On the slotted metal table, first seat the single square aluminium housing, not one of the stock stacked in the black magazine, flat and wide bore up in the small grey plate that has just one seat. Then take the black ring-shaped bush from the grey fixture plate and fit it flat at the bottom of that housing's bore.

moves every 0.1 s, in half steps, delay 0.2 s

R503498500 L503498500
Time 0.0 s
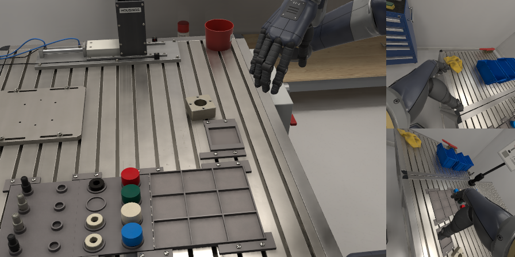C538 R544619446500600500438500421096t515488623i521606624m504606625r487607622l472604602e560631510 L596608337425565508491477597096t515512623i521394624m504394625r487393622l472396602e623604427

hold
Ri501500500r500489501l500498501
Ri502500500m501500500r500458494l502476507
Rm502500500r502437467l506446496
Rm502500500r503452448l507440467
Ri501500500l505464455
Rr501497481l501491466
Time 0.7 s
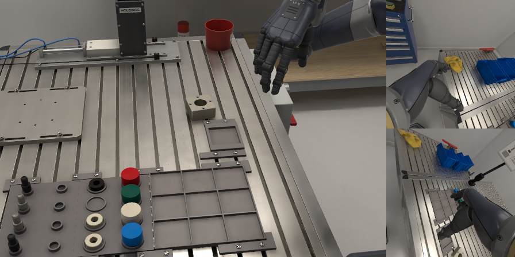C538 R544619446500600500438500421096t515488623i523605624m505606625r489548600l476560604e560631510 L596607337425565508491477597096t515512623i521394624m504394625r487393622l472396602e623604427

Rr500500496l500501485
Rt500501500i500498501m500499500r500500495
R498504507501502501500t500503501i500496501e508500512
R494512517503506503500t500508502i500494502m500496501l500501498e519504521
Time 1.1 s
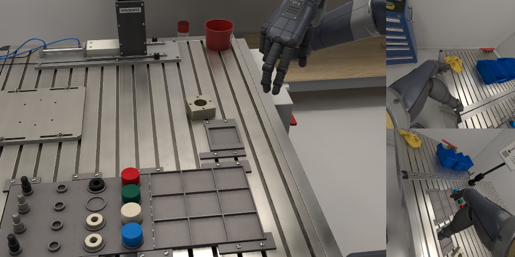C538 R544619446500600500438500421096t515488623i524605624m506606625r490540570l479538561e560631510 L596607337425565508491477597096t515512623i521394624m504394625r487393622l472396602e623604427

R483524532507510505500t500502501i501500500m500498500l500501499e530516521
R473536544512516508500t500499500i500502500e539528519
R462546554514520509500e549534518
R458552560515522511500e556538517
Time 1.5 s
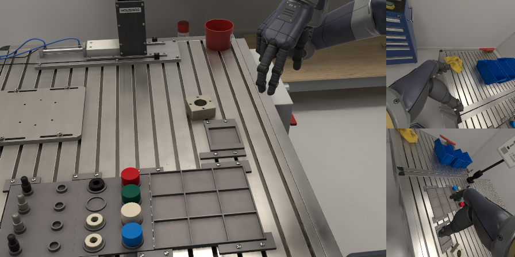C538 R540623451498600504434502425095t515493624i524602626m506603626r490540566l478539559e566635514 L596607337424565508491477597096t515512623i521394624m504394625r487393622l472396602e623604427

R458554563516524512500e560540513
R458554563516524512500e561538507
R456554565516524512500e557540497
R453554564516524512500e549554471
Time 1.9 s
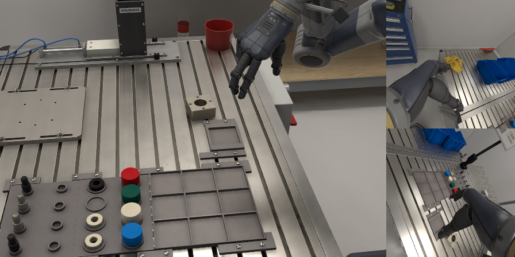C538 R530635465492598516422504438096t515490624i524603625m506604625r490540566l478539559e579643517 L596607337425565508491477597096t515512623i521394624m504394625r487393622l472396602e623603427

R453554564516524512500e545564445
R453556562518522514500e543564431 L503500500
R455554560516522512500e539556427
R459550559515522511500e532546428
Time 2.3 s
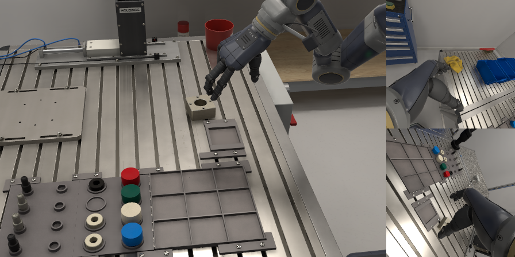C538 R519647480489595529412504453096t515490624i524603625m506604625r490540566l478539559e589655507 L596607337425565508491477597096t515512623i521394624m504394625r487393622l472396602e623604427

R465544551514520509500e525534439
R471536543512516508500e520522454
R480526532510512508500e514514468
R486516521505508506500e509510478
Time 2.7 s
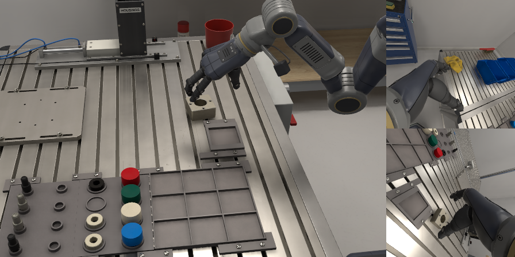C538 R510658492488590541405502468096t515490624i524603625m506604625r490540566l478539559e595663494 L596608337425565508491477597096t515512623i521394624m504394625r487393622l472396602e623604427

R494508511504504504500e503506486
R498502504e502502493
hold
hold
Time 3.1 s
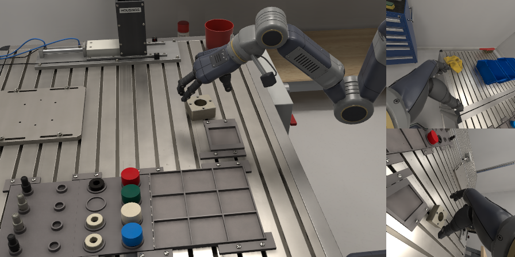C538 R507661496487588545404500473096t515490624i524603625m506604625r490540566l478539559e596664491 L596608337425565508491477597096t515512623i521394624m504394625r487393622l472396602e623604427

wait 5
R504496502
hold
hold
R503500500t500502500i500499500m500499500
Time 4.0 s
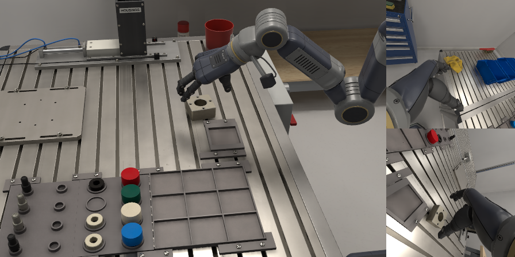C538 R507661496487588545404500473096t515490624i524603625m506604625r490540566l478539559e596664491 L596608337425565508491477597096t515512623i521394624m504394625r487393622l472396602e623604427

R503510506t500506501i500494500m500491500
R501524513m500490500e512508475
R498540521i500495500m500495500e517512463
R493552525500500500500i500496500m500497500e520512460
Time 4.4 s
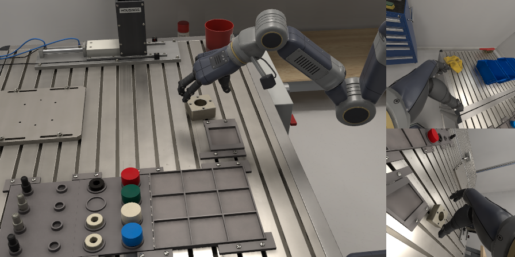C538 R507665498487588545404500473086t515495625i524597625m506595625r490540566l478539559e598665489 L596608337425565508491477597096t515512623i521394624m504394625r487393622l472396602e623604427

R495550527e518508470
R498542521t500497499i500499500m500499500e515506481
R499530517t500502500i500496500m500496500r500501499e512504489
R499518511t500501499i500499500m501500500r500501500
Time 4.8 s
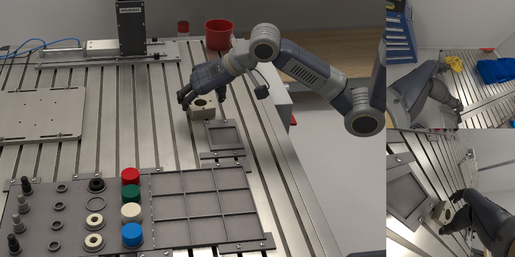C538 R505675503488588545404500473083t515496625i524594625m506593625r490540566l478539559e602667482 L596608337425565508491477597096t515512623i521394624m504394625r487393622l472396602e623604427

Rt500503499m500501500
Rt500502499r500500501
R503498500t500502500i500501500
hold
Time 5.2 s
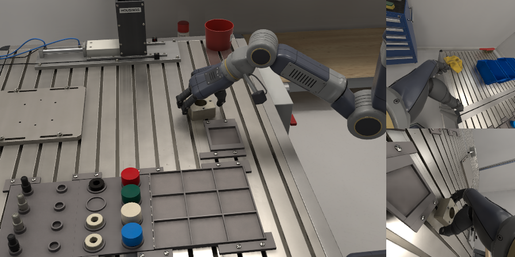C538 R505677504487588545404500473078t515500624i524593625m506593625r490540566l478539559e603667482 L596608337425565508491477597096t515512623i521394624m504394625r487393622l472396602e623604427

hold
Rt500506500i500495500m500495500
Rt500505500
Rt500505500i500495500m500495500
Rt500505500i500495500m500495500
Rt500505500i500495500m500495500
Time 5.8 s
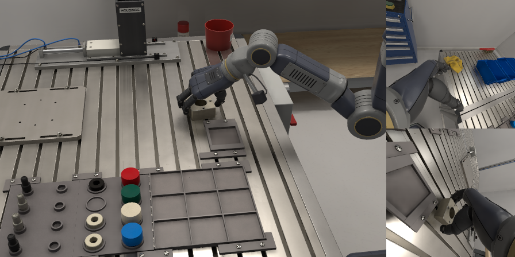C538 R505677504487588545404500473068t515505624i524588625m506588625r490540566l478539559e603667482 L596608337425565508491477597096t515512623i521394624m504394625r487393622l472396602e623604427

Rt500505500i500499500m500499500
Rt499500500i500499500
Rt500508500i500496500m500496499r500500499
Rt501516499i499491500m500491499r500500497l501500498
Rt501522497i499488499m500489498
Rr500500497l501500497
Rt501522497i499487499m500488498r500500497
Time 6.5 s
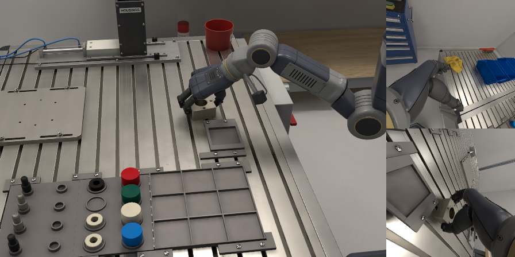C538 R505677504487588545404500473060t515510624i523584625m506585625r490540564l479539558e603667482 L596608337425565508491477597096t515512623i521394624m504394625r487393622l472396602e623604427

Rr500500497l500500498
Rr500500497l500500498
hold
R503490500r500501497l500501498
R503476500
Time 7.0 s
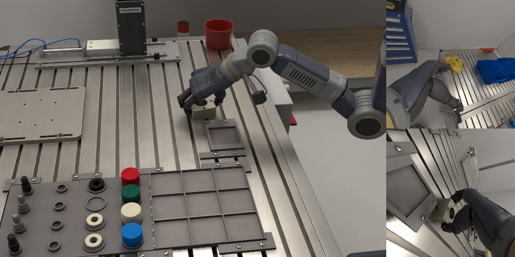C538 R505677504487588545404500473059t515510624i523584625m506584625r490540560l479540554e603667482 L596608337425565508491477597096t515512623i521394624m504394625r487393622l472396602e623604427

R508462488500502500500
R517458468500506500500t501523497i499488499r499501498l500501498
R528464447500508500500
R536480429500510500500
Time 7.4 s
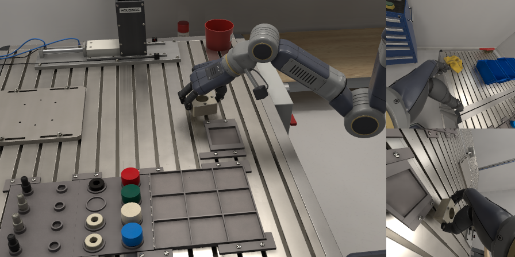C538 R506671501488588545403500475059t515510624i524584625m506584625r490541557l479541552e601667482 L596608337425565508491477597096t515512623i521394624m504394625r487393622l472396602e623604427

R540494423500512500500r500502499
R539498424500512500500
R534500434500512500500
R528502447500510500500
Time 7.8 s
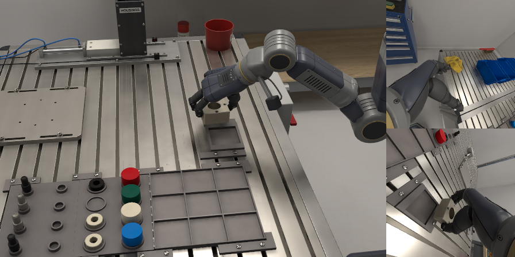C538 R515669483492588546401500484059t516510624i524584625m506584625r490543556l478541551e605668478 L596608337425565508491477597096t515512623i521394624m504394625r487393622l472396602e623604427

R519508464
R511512482500502500500
R506510495
hold
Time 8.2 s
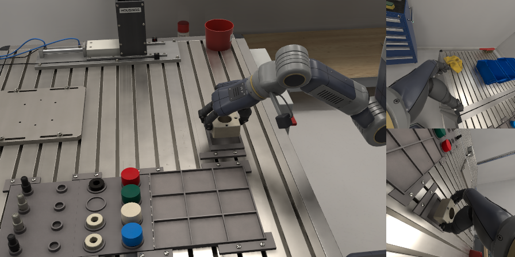C538 R518671477494588547401500488059t516510624i524584625m506584625r490543556l478541551e608668476 L596608337425565508491477597096t515512623i521394624m504394625r487393622l472396602e623604427

hold
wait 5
R500500500
R500502500501500499500
R501504501503502500500
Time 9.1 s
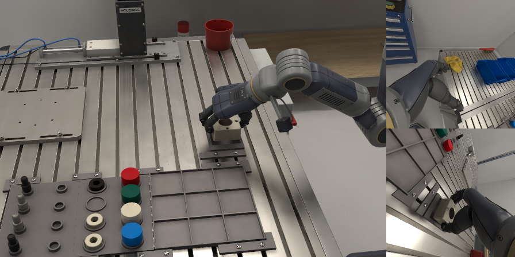C538 R519672477494588547401500488059t516510624i524584625m506584625r490543556l478541551e609668476 L596608337425565508491477597096t515512623i521394624m504394625r487393622l472396602e623604427

R501506501
R503506500
R503504500
R503504500
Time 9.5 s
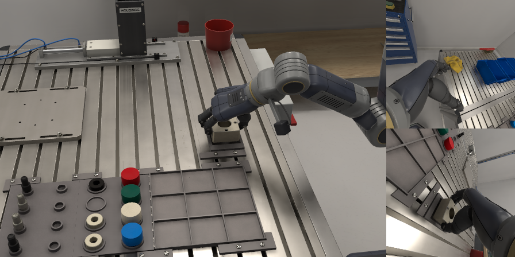C538 R518674477495588548401500489059t516510624i524584625m506584625r490543556l478541551e609668475 L596608337425565508491477597096t515512623i521394624m504394625r487393622l472396602e623604427

R503506500
R503506500
R503504500
R503502500
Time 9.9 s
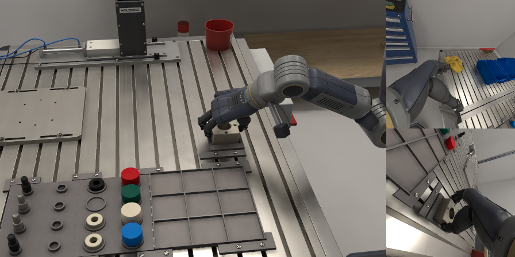C538 R518676477495588548401500489059t516510624i524584625m506584625r490543556l478541551e611669475 L596608337425565508491477597096t515512623i521394624m504394625r487393622l472396602e623604427

hold
hold
hold
R503498500
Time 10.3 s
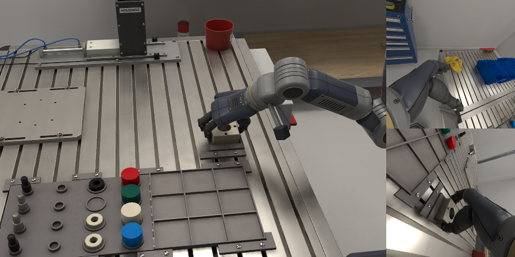C538 R518676477495588548401500489059t515510624i523584625m506584625r490543556l478541551e611669475 L596608337425565508491477597096t515512623i521394624m504394625r487393622l472396602e623604427

hold
hold
hold
R503496500
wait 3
R503498500t500516498i500492499m500493499
R503500500t500505500i500498500m500498500
R503502500t500499500i500501500m500501500
Rt500498500i500502500m500502500
Rt500497500i500503500m500503500
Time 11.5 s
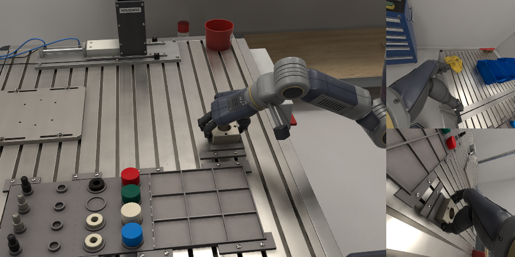C538 R518676477495588548401500489061t515509624i524585625m506585625r490543556l478541551e611669475 L596608337424565508491477597096t515512623i521394624m504394625r487393622l472396602e623604427

Rt500495500i500504500m500504500
Rt500491500i500508500m500508500r500499502l501498503
Rt500493500r500498506l500498505
Rr500498504l500499504
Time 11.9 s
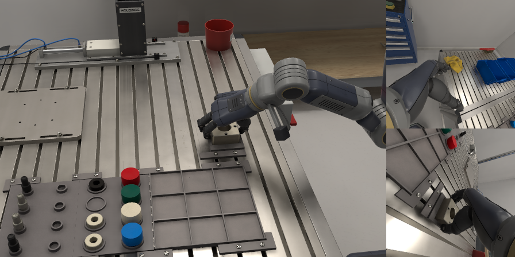C538 R518677477495588548401500489070t515505624i524589625m506589625r490543556l478541551e611669475 L596608337425565508491477597096t515512623i521394624m504394625r487393622l472396602e623604427

Rt500499500r500499506l500500502
R503494500r500499505l501500502
R503484500
R501470501r500500502l500500502
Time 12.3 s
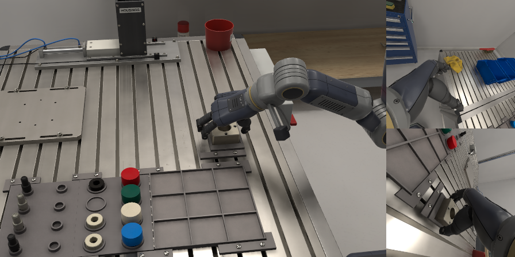C538 R518677477495588548401500489081t515499624i524594625m506594625r490541563l478540556e611669475 L596608337425565508491477597096t515512623i521394624m504394625r487393622l472396602e623604427

R499456499r500500501l500500502
R493450495
R485456489
R479468486
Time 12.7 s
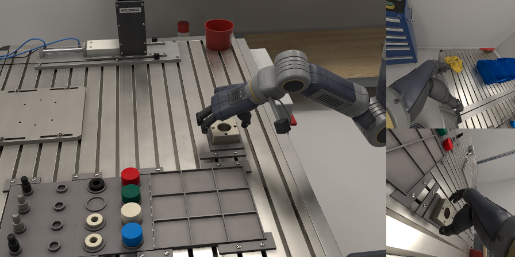C538 R517668476495588548401500489081t515499624i524594625m506594625r490540566l478539559e604668477 L596608337424565508491477597096t515512623i521394624m504394625r487393622l472396602e623604427

R482480486l500500501
R490486492
R497492497
hold
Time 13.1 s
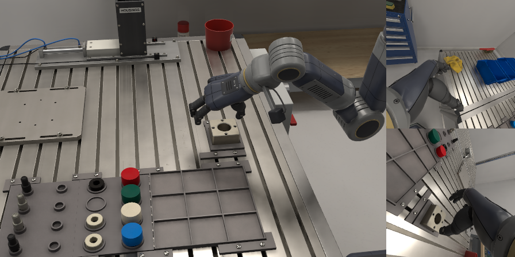C538 R513664474495588548401500489081t515499624i524594625m506594625r490540566l478539559e595666479 L596608337425565508491477597096t515512623i521394624m504394625r487393622l472396602e623604427

hold
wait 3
Rt500499500i499502500m499493499
Rt500495500i496506500m498470489
Rt500491499i493509499m499457472
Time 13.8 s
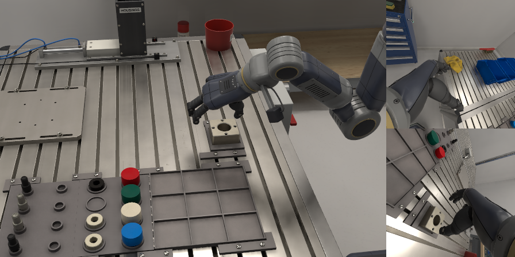C538 R513663474495588548401500489081t515499624i524594625m506594625r490540566l478539560e594666479 L596608337425565508491477597096t515512623i521394624m504394625r487393622l472396602e623604427

Rt500491499i493508499m501463457
Rm502481467
hold
Rm500498493
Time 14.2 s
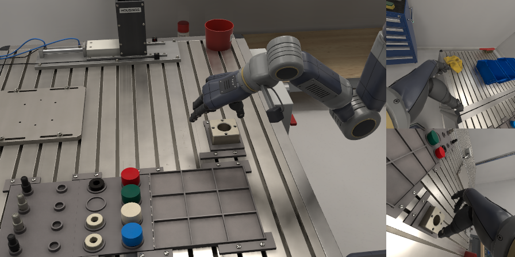C538 R513663474495588548401500489072t515489623i516605624m506547587r490540566l478539560e594666479 L596608337425565508491477597096t515512623i521394624m504394625r487393622l472396602e623604427

Rm500499495
Rm500500496
R499498499500498500500t500510501i500489501
R486498491499494499500t500516501i500483499
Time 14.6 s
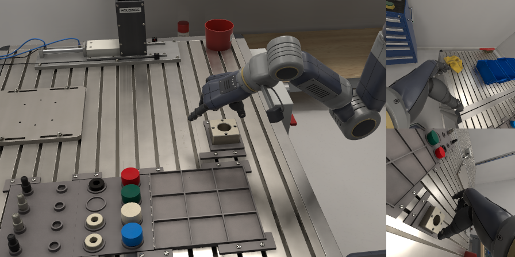C538 R513663474495588548401500489071t515488623i515605624m506543575r490540566l478539560e594666479 L596608337425565508491477597096t515512623i521394624m504394625r487393622l472396602e623604427

R468500480499488499500t500515497i500485495
R448500469497482500500t500512491i500486485
R432500459497476500500t501512483i501488485
R421498453497472500500t501510486i500497492e439474513
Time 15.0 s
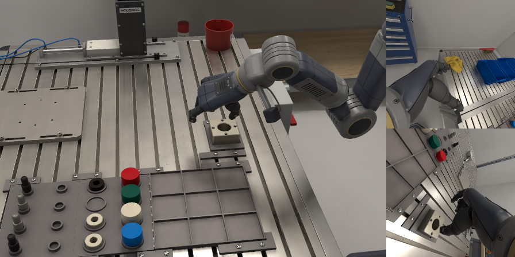C538 R507663470493588547402501482045t515505622i515586621m506544574r490540566l478539560e588664480 L596608337424565508491477597096t515512623i521394624m504394625r487393622l472396602e623604427

R416498450496470501500t500504492i501497497
R416498450494470500500t499500500i500500499
R415498448494470500500t500504500i501495497m500500498r500500499l501500499
R415498448496470501500t500501499i500499499m500499500r500500501l501500500
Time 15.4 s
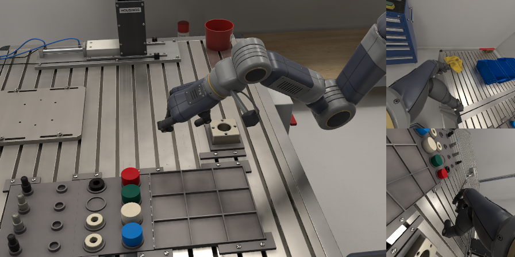C538 R489664460484589542407502462030t516516607i516577609m506544574r490540566l478539560e575658482 L596608337425565508491477597096t515512623i521394624m504394625r487393622l472396602e623604427

R413500449496470501500t500503499i500496499m500500499r500500499l500500499
R413500449496470501500t500500499i500501501m500500501r500500501l500499500
R416502450496470501500
R423510454496474501500l500500501
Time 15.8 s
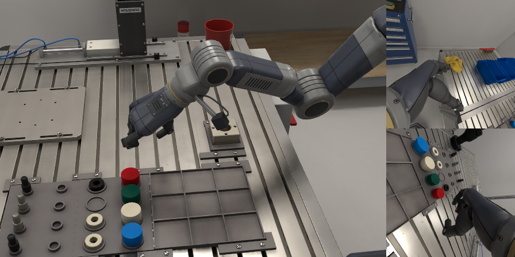C538 R467664446476591535420502441026t516518607i516574607m506544573r490540566l479539559e561648479 L596608337425565508491477597096t515512623i521394624m504394625r487393622l472396602e623604427

R431520460496480501500
R449528468
R466530477499496501500
R479526486
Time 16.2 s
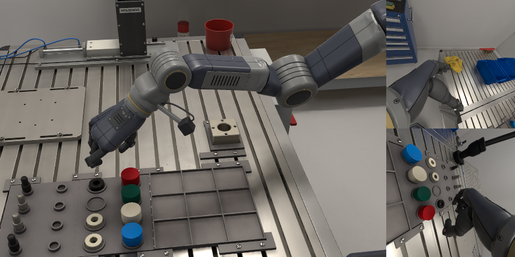C538 R453668438472592529429501430027t516518606i517576608m506543574r490540567l478539560e551638473 L596608337425565508491477597096t515512623i521394624m504394625r487393622l472396602e623604427

R489516494500498503500
hold
R503500500
hold
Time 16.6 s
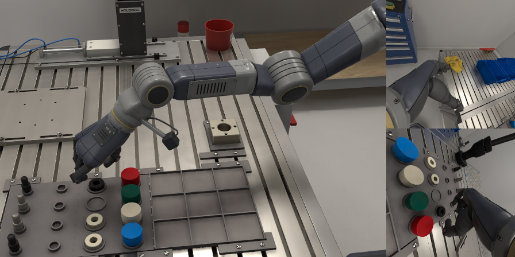C538 R448673435472591529430501429027t516518606i517576608m506543574r490540567l478539560e550636471 L596608337425565508491477597096t515512623i521394624m504394625r487393622l472396602e623604427

hold
hold
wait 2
R501508501
R501518501
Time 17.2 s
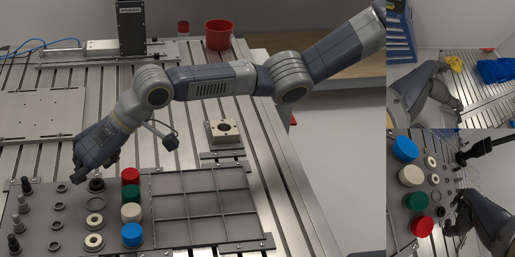C538 R448673435471591529430500429027t516518606i517576608m506543574r490540567l478539560e550636471 L596608337425565508491477597096t515512623i521394624m504394625r487393622l472396602e623604427

R503526500
R503526500
R501520501
R503512500
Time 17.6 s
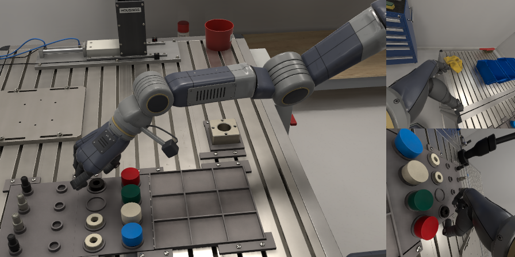C538 R448679435471591529430500429027t516518606i517576608m506543574r490540567l478539560e551637470 L596608337425565508491477597096t515512623i521394624m504394625r487393622l472396602e623604427

hold
R504500502
hold
hold
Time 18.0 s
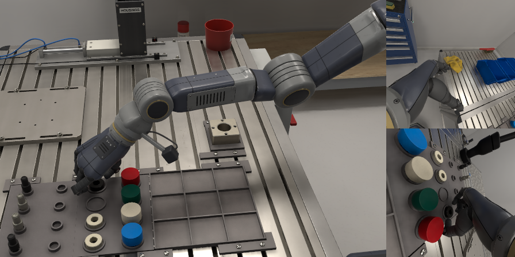C538 R448681435471591529430500429027t516518606i517576608m506543574r490540567l478539560e551637470 L596608337425565508491477597096t515512623i521394624m504394625r487393622l472396602e623604427

hold
Rt501505500i500495500
hold
Ri501495500
Ri501495500
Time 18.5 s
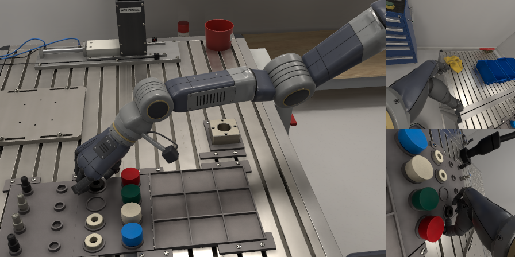C538 R448681435471591529430500429021t517521606i517572608m506543574r490540567l478539560e551637470 L596608337425565508491477597096t515512623i521394624m504394625r487393622l472396602e623604427

Rt500501500i501495500
Rt500502500i500495500
Rt500503500i500495500
Rt500501500i500499500
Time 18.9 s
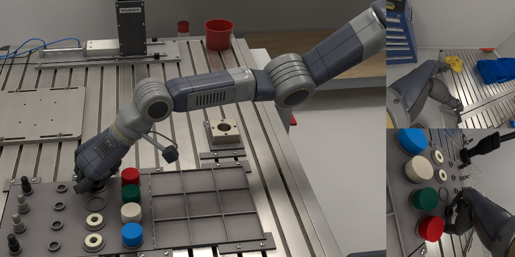C538 R448681435471591529430500429016t517524607i517566608m506543574r490540567l478539560e551637470 L596608337425565508491477597096t515512623i521394624m504394625r487393622l472396602e623604427

R503498500t500503499i501496498m500500499r500500498l501500499
Rm500500498r500500497l501500498
Rt501505498i501495498m500500497r500500497l500500497
Ri501494498m500500497r500500497
Rt500505498i501493497m500500497l500501498
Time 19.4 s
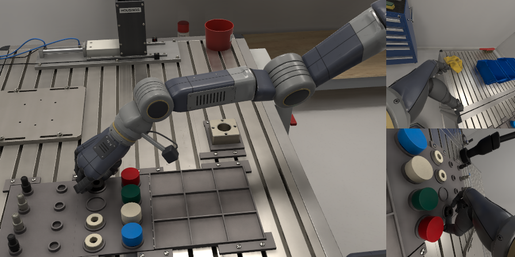C538 R448681435471591529430500429015t517525607i518566608m506544573r490540564l479539558e551637470 L596608337424565508491477597096t515512623i521394624m504394625r487393622l472396602e623604427

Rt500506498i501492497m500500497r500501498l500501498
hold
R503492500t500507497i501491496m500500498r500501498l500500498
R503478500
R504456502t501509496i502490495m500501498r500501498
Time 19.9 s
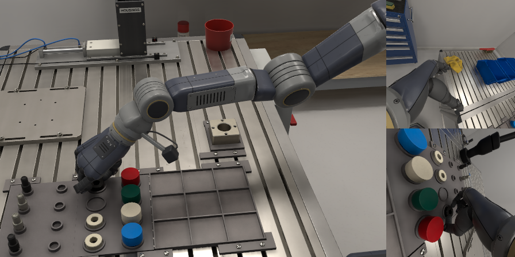C538 R448681435471591529430500429015t517525607i517566608m506544568r490541561l478540555e551637470 L596608337425565508491477597096t515512623i521394624m504394625r487393622l472396602e623604427

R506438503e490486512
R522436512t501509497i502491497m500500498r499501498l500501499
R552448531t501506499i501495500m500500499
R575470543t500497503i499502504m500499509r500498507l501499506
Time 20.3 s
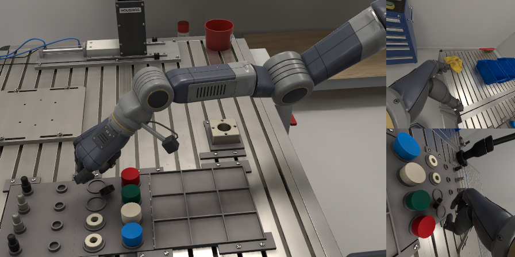C538 R448671436471591529430500429003t518533604i519557604m506544566r490542559l478540554e550636473 L596608337425565508491477597096t515512623i521394624m504394625r487393622l472396602e623604427

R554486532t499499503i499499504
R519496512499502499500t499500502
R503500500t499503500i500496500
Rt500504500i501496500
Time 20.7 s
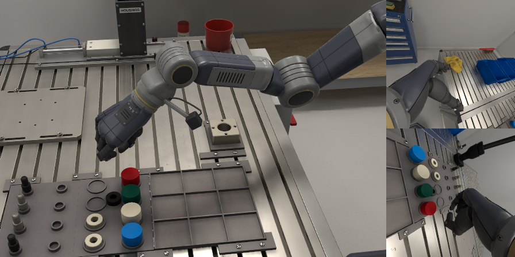C538 R459665443471591528430499429000t518534606i519555608m506543574r490540565l479539559e557644479 L596607337424565508491477597096t515512623i521394624m504394625r487393622l472396602e623604427

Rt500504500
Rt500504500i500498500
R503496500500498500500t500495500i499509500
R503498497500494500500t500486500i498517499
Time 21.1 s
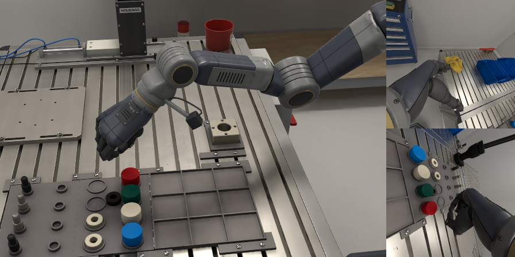C538 R459665442472592528429500429000t517539607i519552608m506543575r490540566l479539560e556643479 L596608337425565508491477597096t515512623i521394624m504394625r487393622l472396602e623604427

R503498494500488500500t499480500i498518499
R503498494499480499500i498516500
R503496492499474499500t499492500
R505496490499470496500i499504500
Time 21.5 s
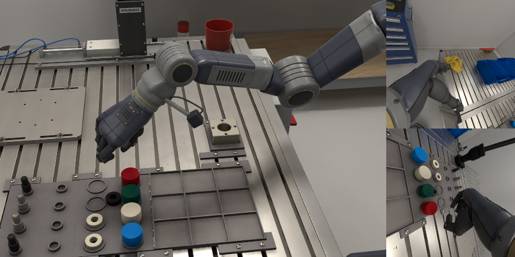C538 R459665441470592525436500423022t517521606i517572608m506543575r490540566l479539560e556643479 L596608337425565508491477597096t515512623i521394624m504394625r487393622l472396602e623604427

R503496489499468496500
R501496489499466499500
R502498487499466499500
R503496489499466496500
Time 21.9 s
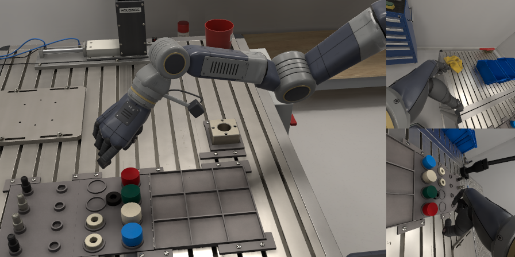C538 R459665439467593518453501412027t516518607i516576608m506543575r490540566l479539560e553640480 L596608337425565508491477597096t515512623i521394624m504394625r487393622l472396602e623604427

R503498489499466496500
R503498489499466496500
R502496487497466497500
R501496489499468499500
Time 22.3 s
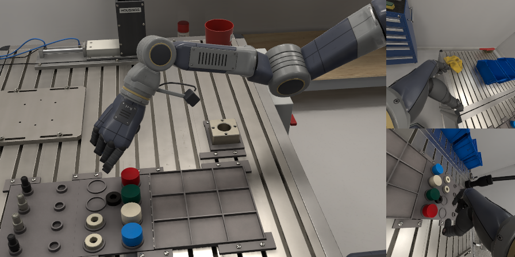C538 R459665436466594509478501403027t516518607i516576608m506543575r490540566l479539560e549634479 L596608337425565508491477597096t515512623i521394624m504394625r487393622l472396602e623604427

R501500486500468497500
R501510477499470496500
R503520470499476499500
R503528468500486500500
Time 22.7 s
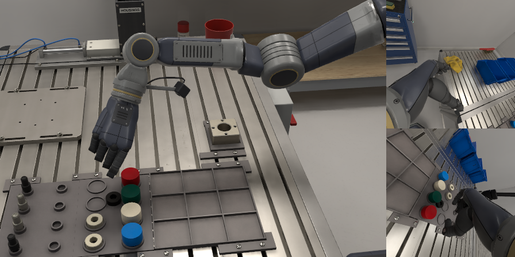C538 R458666432467595500503501400027t516518607i516576608m506543575r490540566l479539560e544625474 L596608337424565508491477597096t515512623i521394624m504394625r487393622l472396602e623604427

R503530470500494500500
R504522478
R505514487
hold
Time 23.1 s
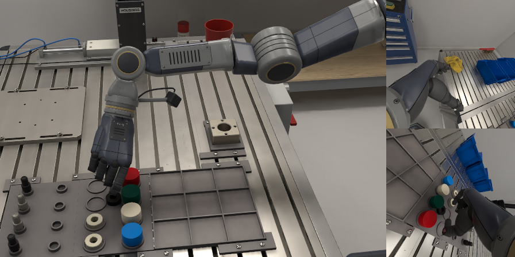C538 R458672425469595496512500401027t516518607i516576608m506543575r490540566l479539560e542621469 L596608337425565508491477597096t515512623i521394624m504394625r487393622l472396602e623604427

R503500500
hold
hold
hold
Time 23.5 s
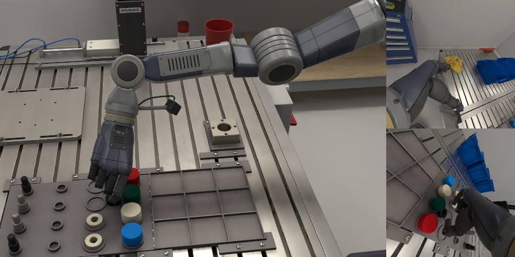C538 R458674424468595496512500401027t516518607i516576608m506543575r490540566l479539560e542621468 L596608337425565508491477597096t515512623i521394624m504394625r487393622l472396602e623604427

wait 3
R506496500
hold
R507496502
hold
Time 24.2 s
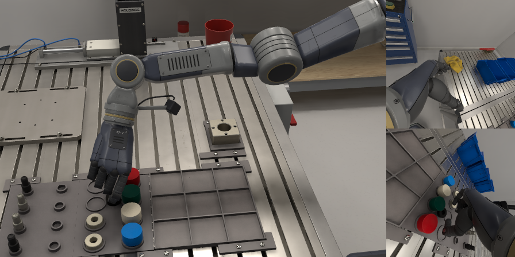C538 R458674424468595496512500401027t516518607i516576608m506543575r490540566l479539560e542621468 L596608337425565508491477597096t515512623i521394624m504394625r487393622l472396602e623604427

hold
R503508500499500501500
R503518500500500503500
R504522502500500503500
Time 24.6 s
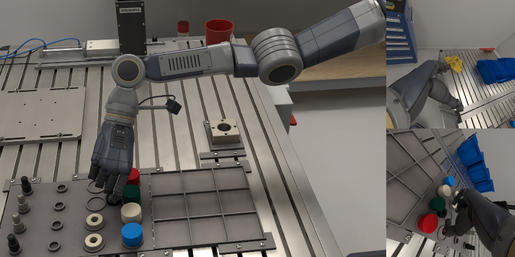C538 R458675424468595496512500401027t516518607i516576608m506543575r490540566l479539560e543622468 L596608337425565508491477597096t515512623i521394624m504394625r487393622l472396602e623604427

R504524502
R504520502
R503510500
R504502499
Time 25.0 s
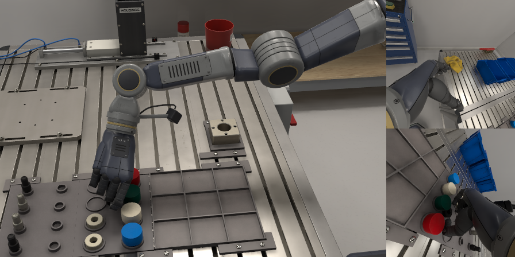C538 R458680424467594496512500401027t516518607i516576608m506543575r490540566l479539560e543622467 L596608337425565508491477597096t515512623i521394624m504394625r487393622l472396602e623604427

hold
hold
hold
hold
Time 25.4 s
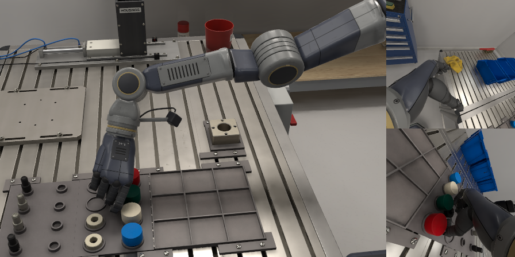C538 R458681424467594496512500401027t516518607i516576608m506543575r490540566l479539560e543622467 L596608337425565508491477597096t515512623i521394624m504394625r487393622l472396602e623604427

Rt501505500i501495500
hold
Ri500495500
Rt500502500i500495500
Ri501495500
Rt500502500i501495500
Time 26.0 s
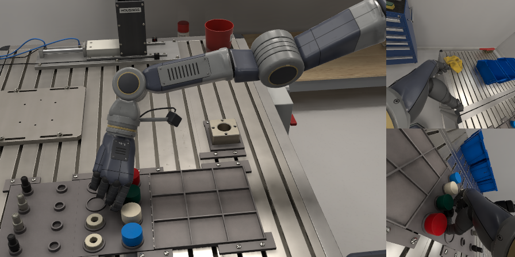C538 R458681424467594496512500401018t517523607i517569608m506543575r490540566l479539560e543622467 L596608337425565508491477597096t515512623i521394624m504394625r487393622l472396602e623604427

Rt500503500i500495500
Rt500500499i500499500
Rt500503498i500496498m500500499r500500499l500500499
Rt500504498i501496498m500500497r500500498l500500498
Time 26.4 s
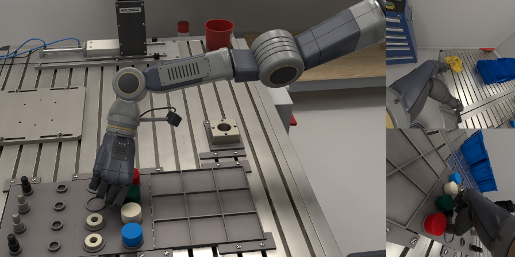C538 R458681424467594496512500401016t517524607i517566608m506543575r490540566l479539560e543622467 L596608337424565508491477597096t515512623i521394624m504394625r487393622l472396602e623604427

R504498502t500505499i501495498r500500497l500500497
Rt500505498i501493497m500500497r500500497
Rt500506498i501492497m500500497r500500497l500500498
Rm500500497l500501498
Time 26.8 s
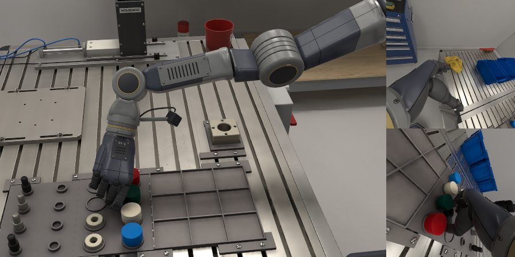C538 R458681424467594496512500401015t517525607i517566608m506543571r490540562l479539557e543622467 L596608337424565508491477597096t515512623i521394624m504394625r487393622l472396602e623604427

Rt500507497i501491496m500500497r500501498l501501498
hold
Rt501508497i502490496m500500497r500501498l500501498
R506492500
R506480500t500509496i502488495m500501498r500501498l500501498
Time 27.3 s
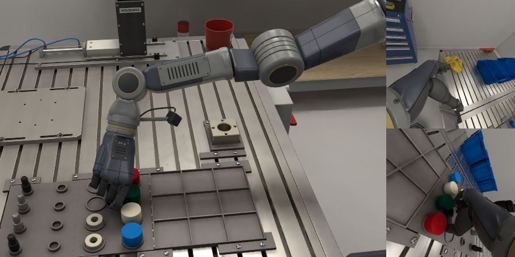C538 R458681424467594496512500401015t517525607i517566608m506543567r490541560l479541554e543622467 L596608337425565508491477597096t515512623i521394624m504394625r487393622l472396602e623604427

R503464500
R501450501t500510496m500501498r499501498l500500498
R510440508499504501500
R523436519500508500500
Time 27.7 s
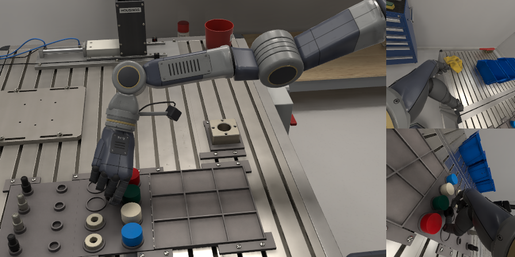C538 R458674424467594496512500401016t517525607i517566608m506545564r490542557l478542552e543622468 L596608337425565508491477597096t515512623i521394624m504394625r487393622l472396602e623604427

R540450534500514500500e529552552
R556474546500520500500
R568494554499522499500
R574498560499526499500
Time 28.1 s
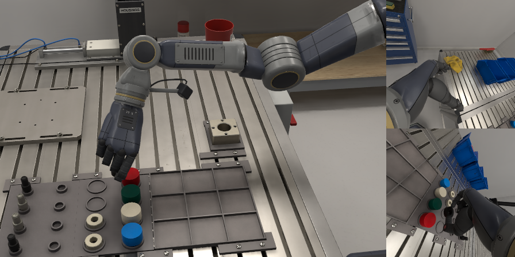C538 R465664431466594499502500400016t517525608i517566608m506545563r490542557l478541551e549634479 L596608337425565508491477597096t515512623i521394624m504394625r487393622l472396602e623604427

R578498564500528500500
R581500567501528499500
R579500569501530499500
R579500569501530499500
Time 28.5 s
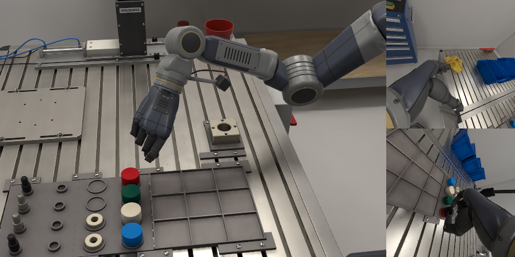C538 R482664446467594506481499402016t517525608i517566608m506545563r490542557l478541551e565650487 L596608337425565508491477597096t515512623i521394624m504394625r487393622l472396602e623604427

R580498570499528499500
R578498567499528499500
R574500566501528499500e567530499
R567500558501524499500
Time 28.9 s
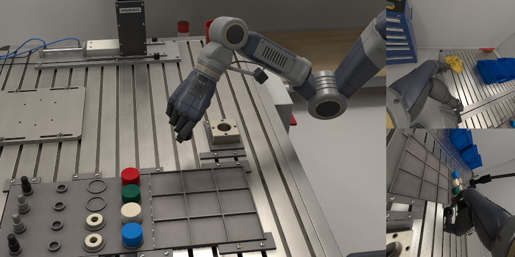C538 R500664463469594513458499409016t517525608i517566608m506545563r490542557l478541551e582660488 L596608337425565508491477597096t515512623i521394624m504394625r487393622l472396602e623604427

R560500551501522499500
R552500545501520499500
R544500539501516499500
R535502533500512497500
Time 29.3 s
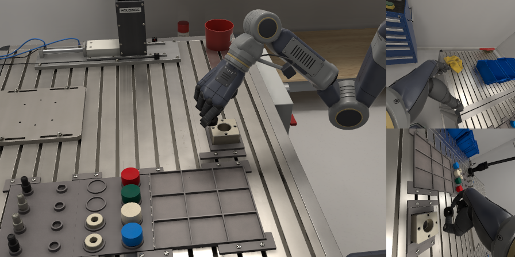C538 R511664472471594518445499417016t517525608i517566608m506545563r490542557l478541551e594665486 L596608337425565508491477597096t515512623i521394624m504394625r487393622l472396602e623604427

R529504525499510499500
R519508515500506500500
R510508508
R506504503501502499500
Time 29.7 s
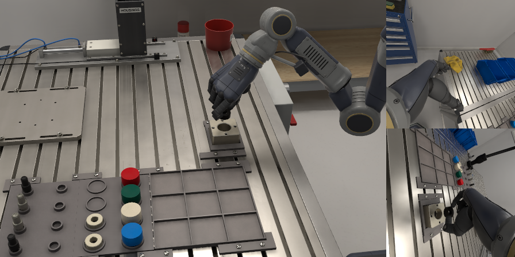C538 R517665478473594520439499421016t517525608i517566608m506545563r490542557l478541551e600667483 L596608337425565508491477597096t515512623i521394624m504394625r487393622l472396602e623604427

hold
R503500500
hold
hold
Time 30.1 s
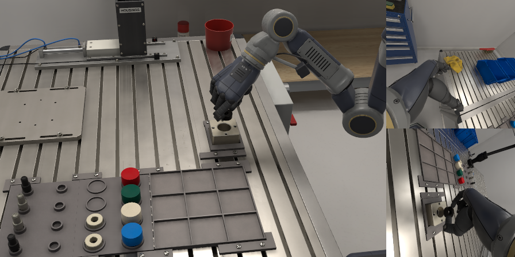C538 R518666479474594521438500421016t517525608i517566608m506545563r490542557l478541551e600667483 L596608337425565508491477597096t515512623i521394624m504394625r487393622l472396602e623604427

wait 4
R500498500
hold
hold
hold
R501514499499500499500
R497526497497500494500
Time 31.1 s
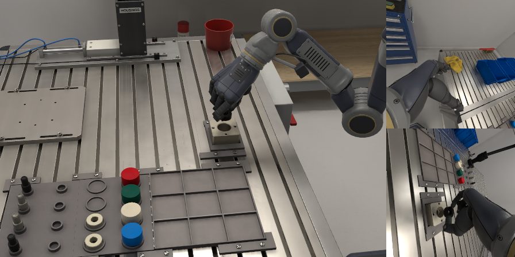C538 R517666478474594521438500421016t517525608i517566608m506545563r490542557l478541551e600667483 L596608337425565508491477597096t515512623i521394624m504394625r487393622l472396602e623604427

R499528499
R500524500499500499500
R504516499
R504508499
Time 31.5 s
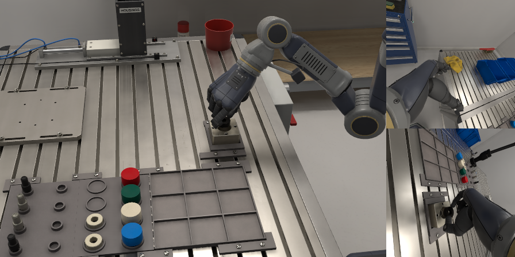C538 R517672478477595519438501421016t517525608i517566608m506545563r490542557l478541551e602667481 L596608337425565508491477597096t515512623i521394624m504394625r487393622l472396602e623604427

hold
R500500500
R499500501
R499500501
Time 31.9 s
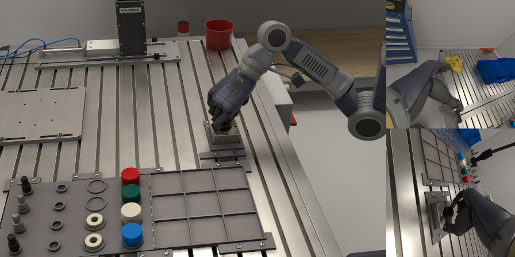C538 R517673478477595519438501421016t517525608i517566608m506545563r490542557l478541551e603668481 L596608337424565508491477597096t515512623i521394624m504394625r487393622l472396602e623604427

R500500503
R503500503
R506502503
R506502500
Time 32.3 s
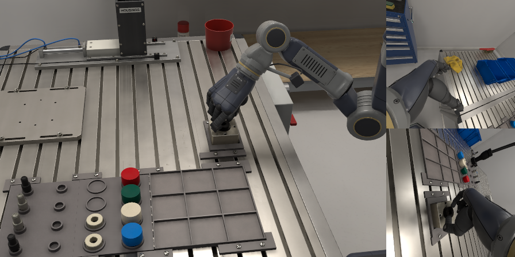C538 R517673478477595519438501421016t517525608i517566608m506545563r490542557l478541551e603668481 L596608337424565508491477597096t515512623i521394624m504394625r487393622l472396602e623604427

hold
R503500497
R501500499
R499500499
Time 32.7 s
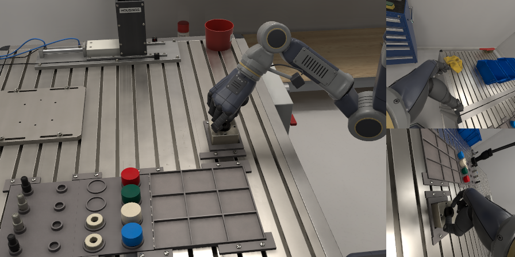C538 R517674478477595519438501421016t517525608i517566608m506545563r490542557l478541551e603668480 L596608337425565508491477597096t515512623i521394624m504394625r487393622l472396602e623604427

hold
R500498503
hold
R503498503
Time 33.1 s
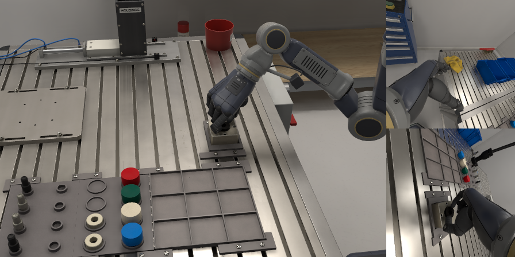C538 R516674478477595519438501421016t517525608i517566608m506545563r490542557l478541551e603668481 L596608337425565508491477597096t515512623i521394624m504394625r487393622l472396602e623604427

R506500503
R507500502
R504500499
R501502499
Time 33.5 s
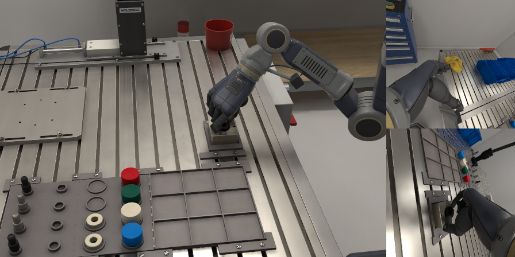C538 R517674478477595519438501421016t517525608i517566608m506545563r490542557l478541551e603668480 L596608337425565508491477597096t515512623i521394624m504394625r487393622l472396602e623604427

R501502499
hold
hold
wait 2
Rt500507497i502493497
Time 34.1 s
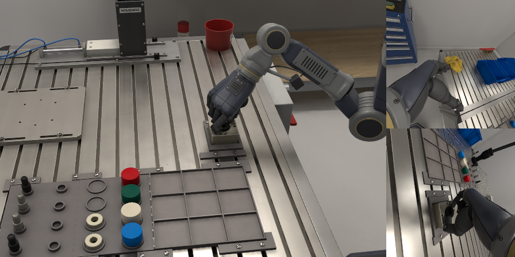C538 R517675478477595519438501421016t517525608i517566608m506545563r490542557l478541551e604668480 L596608337425565508491477597096t515512623i521394624m504394625r487393622l472396602e623604427

Rt500502499i500498499
Rt500499500i500501500
Rt500497500i499503500
Rt500495501i500504500
Rt499492500i499510499m500499504r500499502l500499502
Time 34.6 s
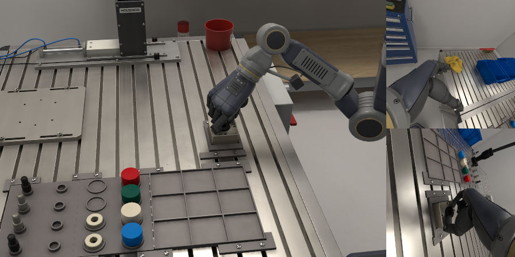C538 R517675478477595519438501421016t517524608i517566608m506545563r490542557l478541551e604668480 L596608337425565508491477597096t515512623i521394624m504394625r487393622l472396602e623604427

Ri499509499m500499507r500499504l501498505
Rt499496499m500499507l500499504
Rt500499499m500500506r501497504
Rr501498504l500500502
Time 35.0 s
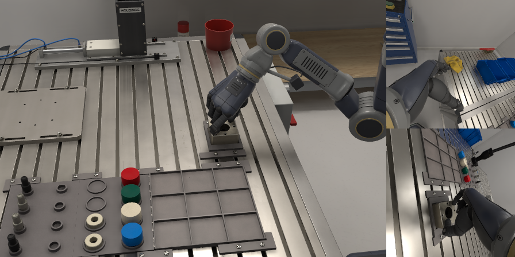C538 R517675478477595519438501421029t516516608i516577607m506543569r490541560l478540554e604668480 L596608337425565508491477597096t515512623i521394624m504394625r487393622l472396602e623604427

R503494500m500500502
R503482500m500500501r500500502l501500502
R503464500m500500501
R503444500r500501501l500500502
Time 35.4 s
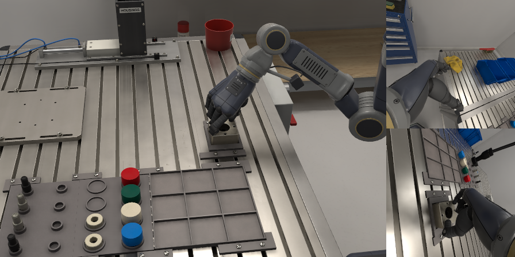C538 R517674478477595519438501421030t516516607i516578607m506543573r491539564l478540557e603668481 L596608337425565508491477597096t515512623i521394624m504394625r487393622l472396602e623604427

R503430500
R503424500r500501501e447480543
R501426501
R501436501
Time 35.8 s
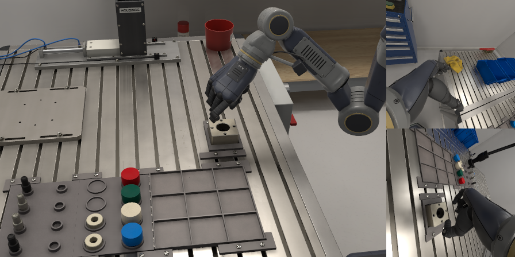C538 R517661478477595519438501421030t516516607i516578607m506543574r491540565l478540559e594665487 L596608337425565508491477597096t515512623i521394624m504394625r487393622l472396602e623604427

R503450500
R504466499
R503478500
hold
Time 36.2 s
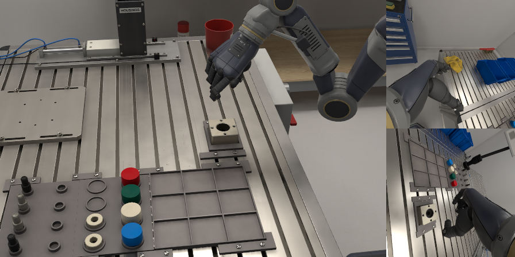C538 R517649478477595519438501421030t516516607i516578607m506543574r491540566l478540559e585661493 L596608337425565508491477597096t515512623i521394624m504394625r487393622l472396602e623604427

hold
hold
hold
hold
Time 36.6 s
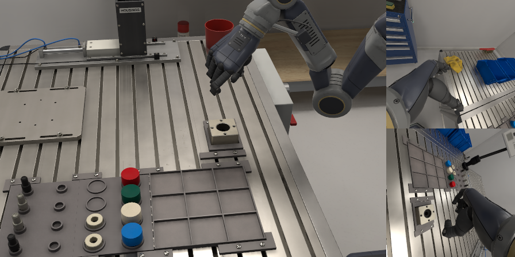C538 R517647478477595519438501421030t516516607i516578607m506543574r491540566l478540559e584660493 L596608337425565508491477597096t515512623i521394624m504394625r487393622l472396602e623604427

hold
hold
hold
hold
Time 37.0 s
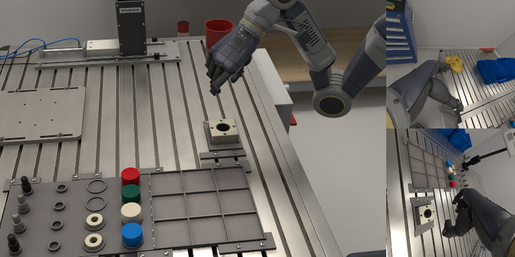C538 R517647478477595519438501421030t516516607i516578607m506543574r491540566l478540559e584660493 L596608337425565508491477597096t515512623i521394624m504394625r487393622l472396602e623604427

hold
hold
hold
hold
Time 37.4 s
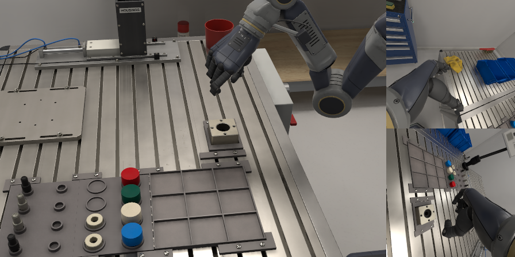C538 R517647478477595519438501421030t516516607i516578607m506543574r491540566l478540559e584660493 L596608337425565508491477597096t515512623i521394624m504394625r487393622l472396602e623604427

done
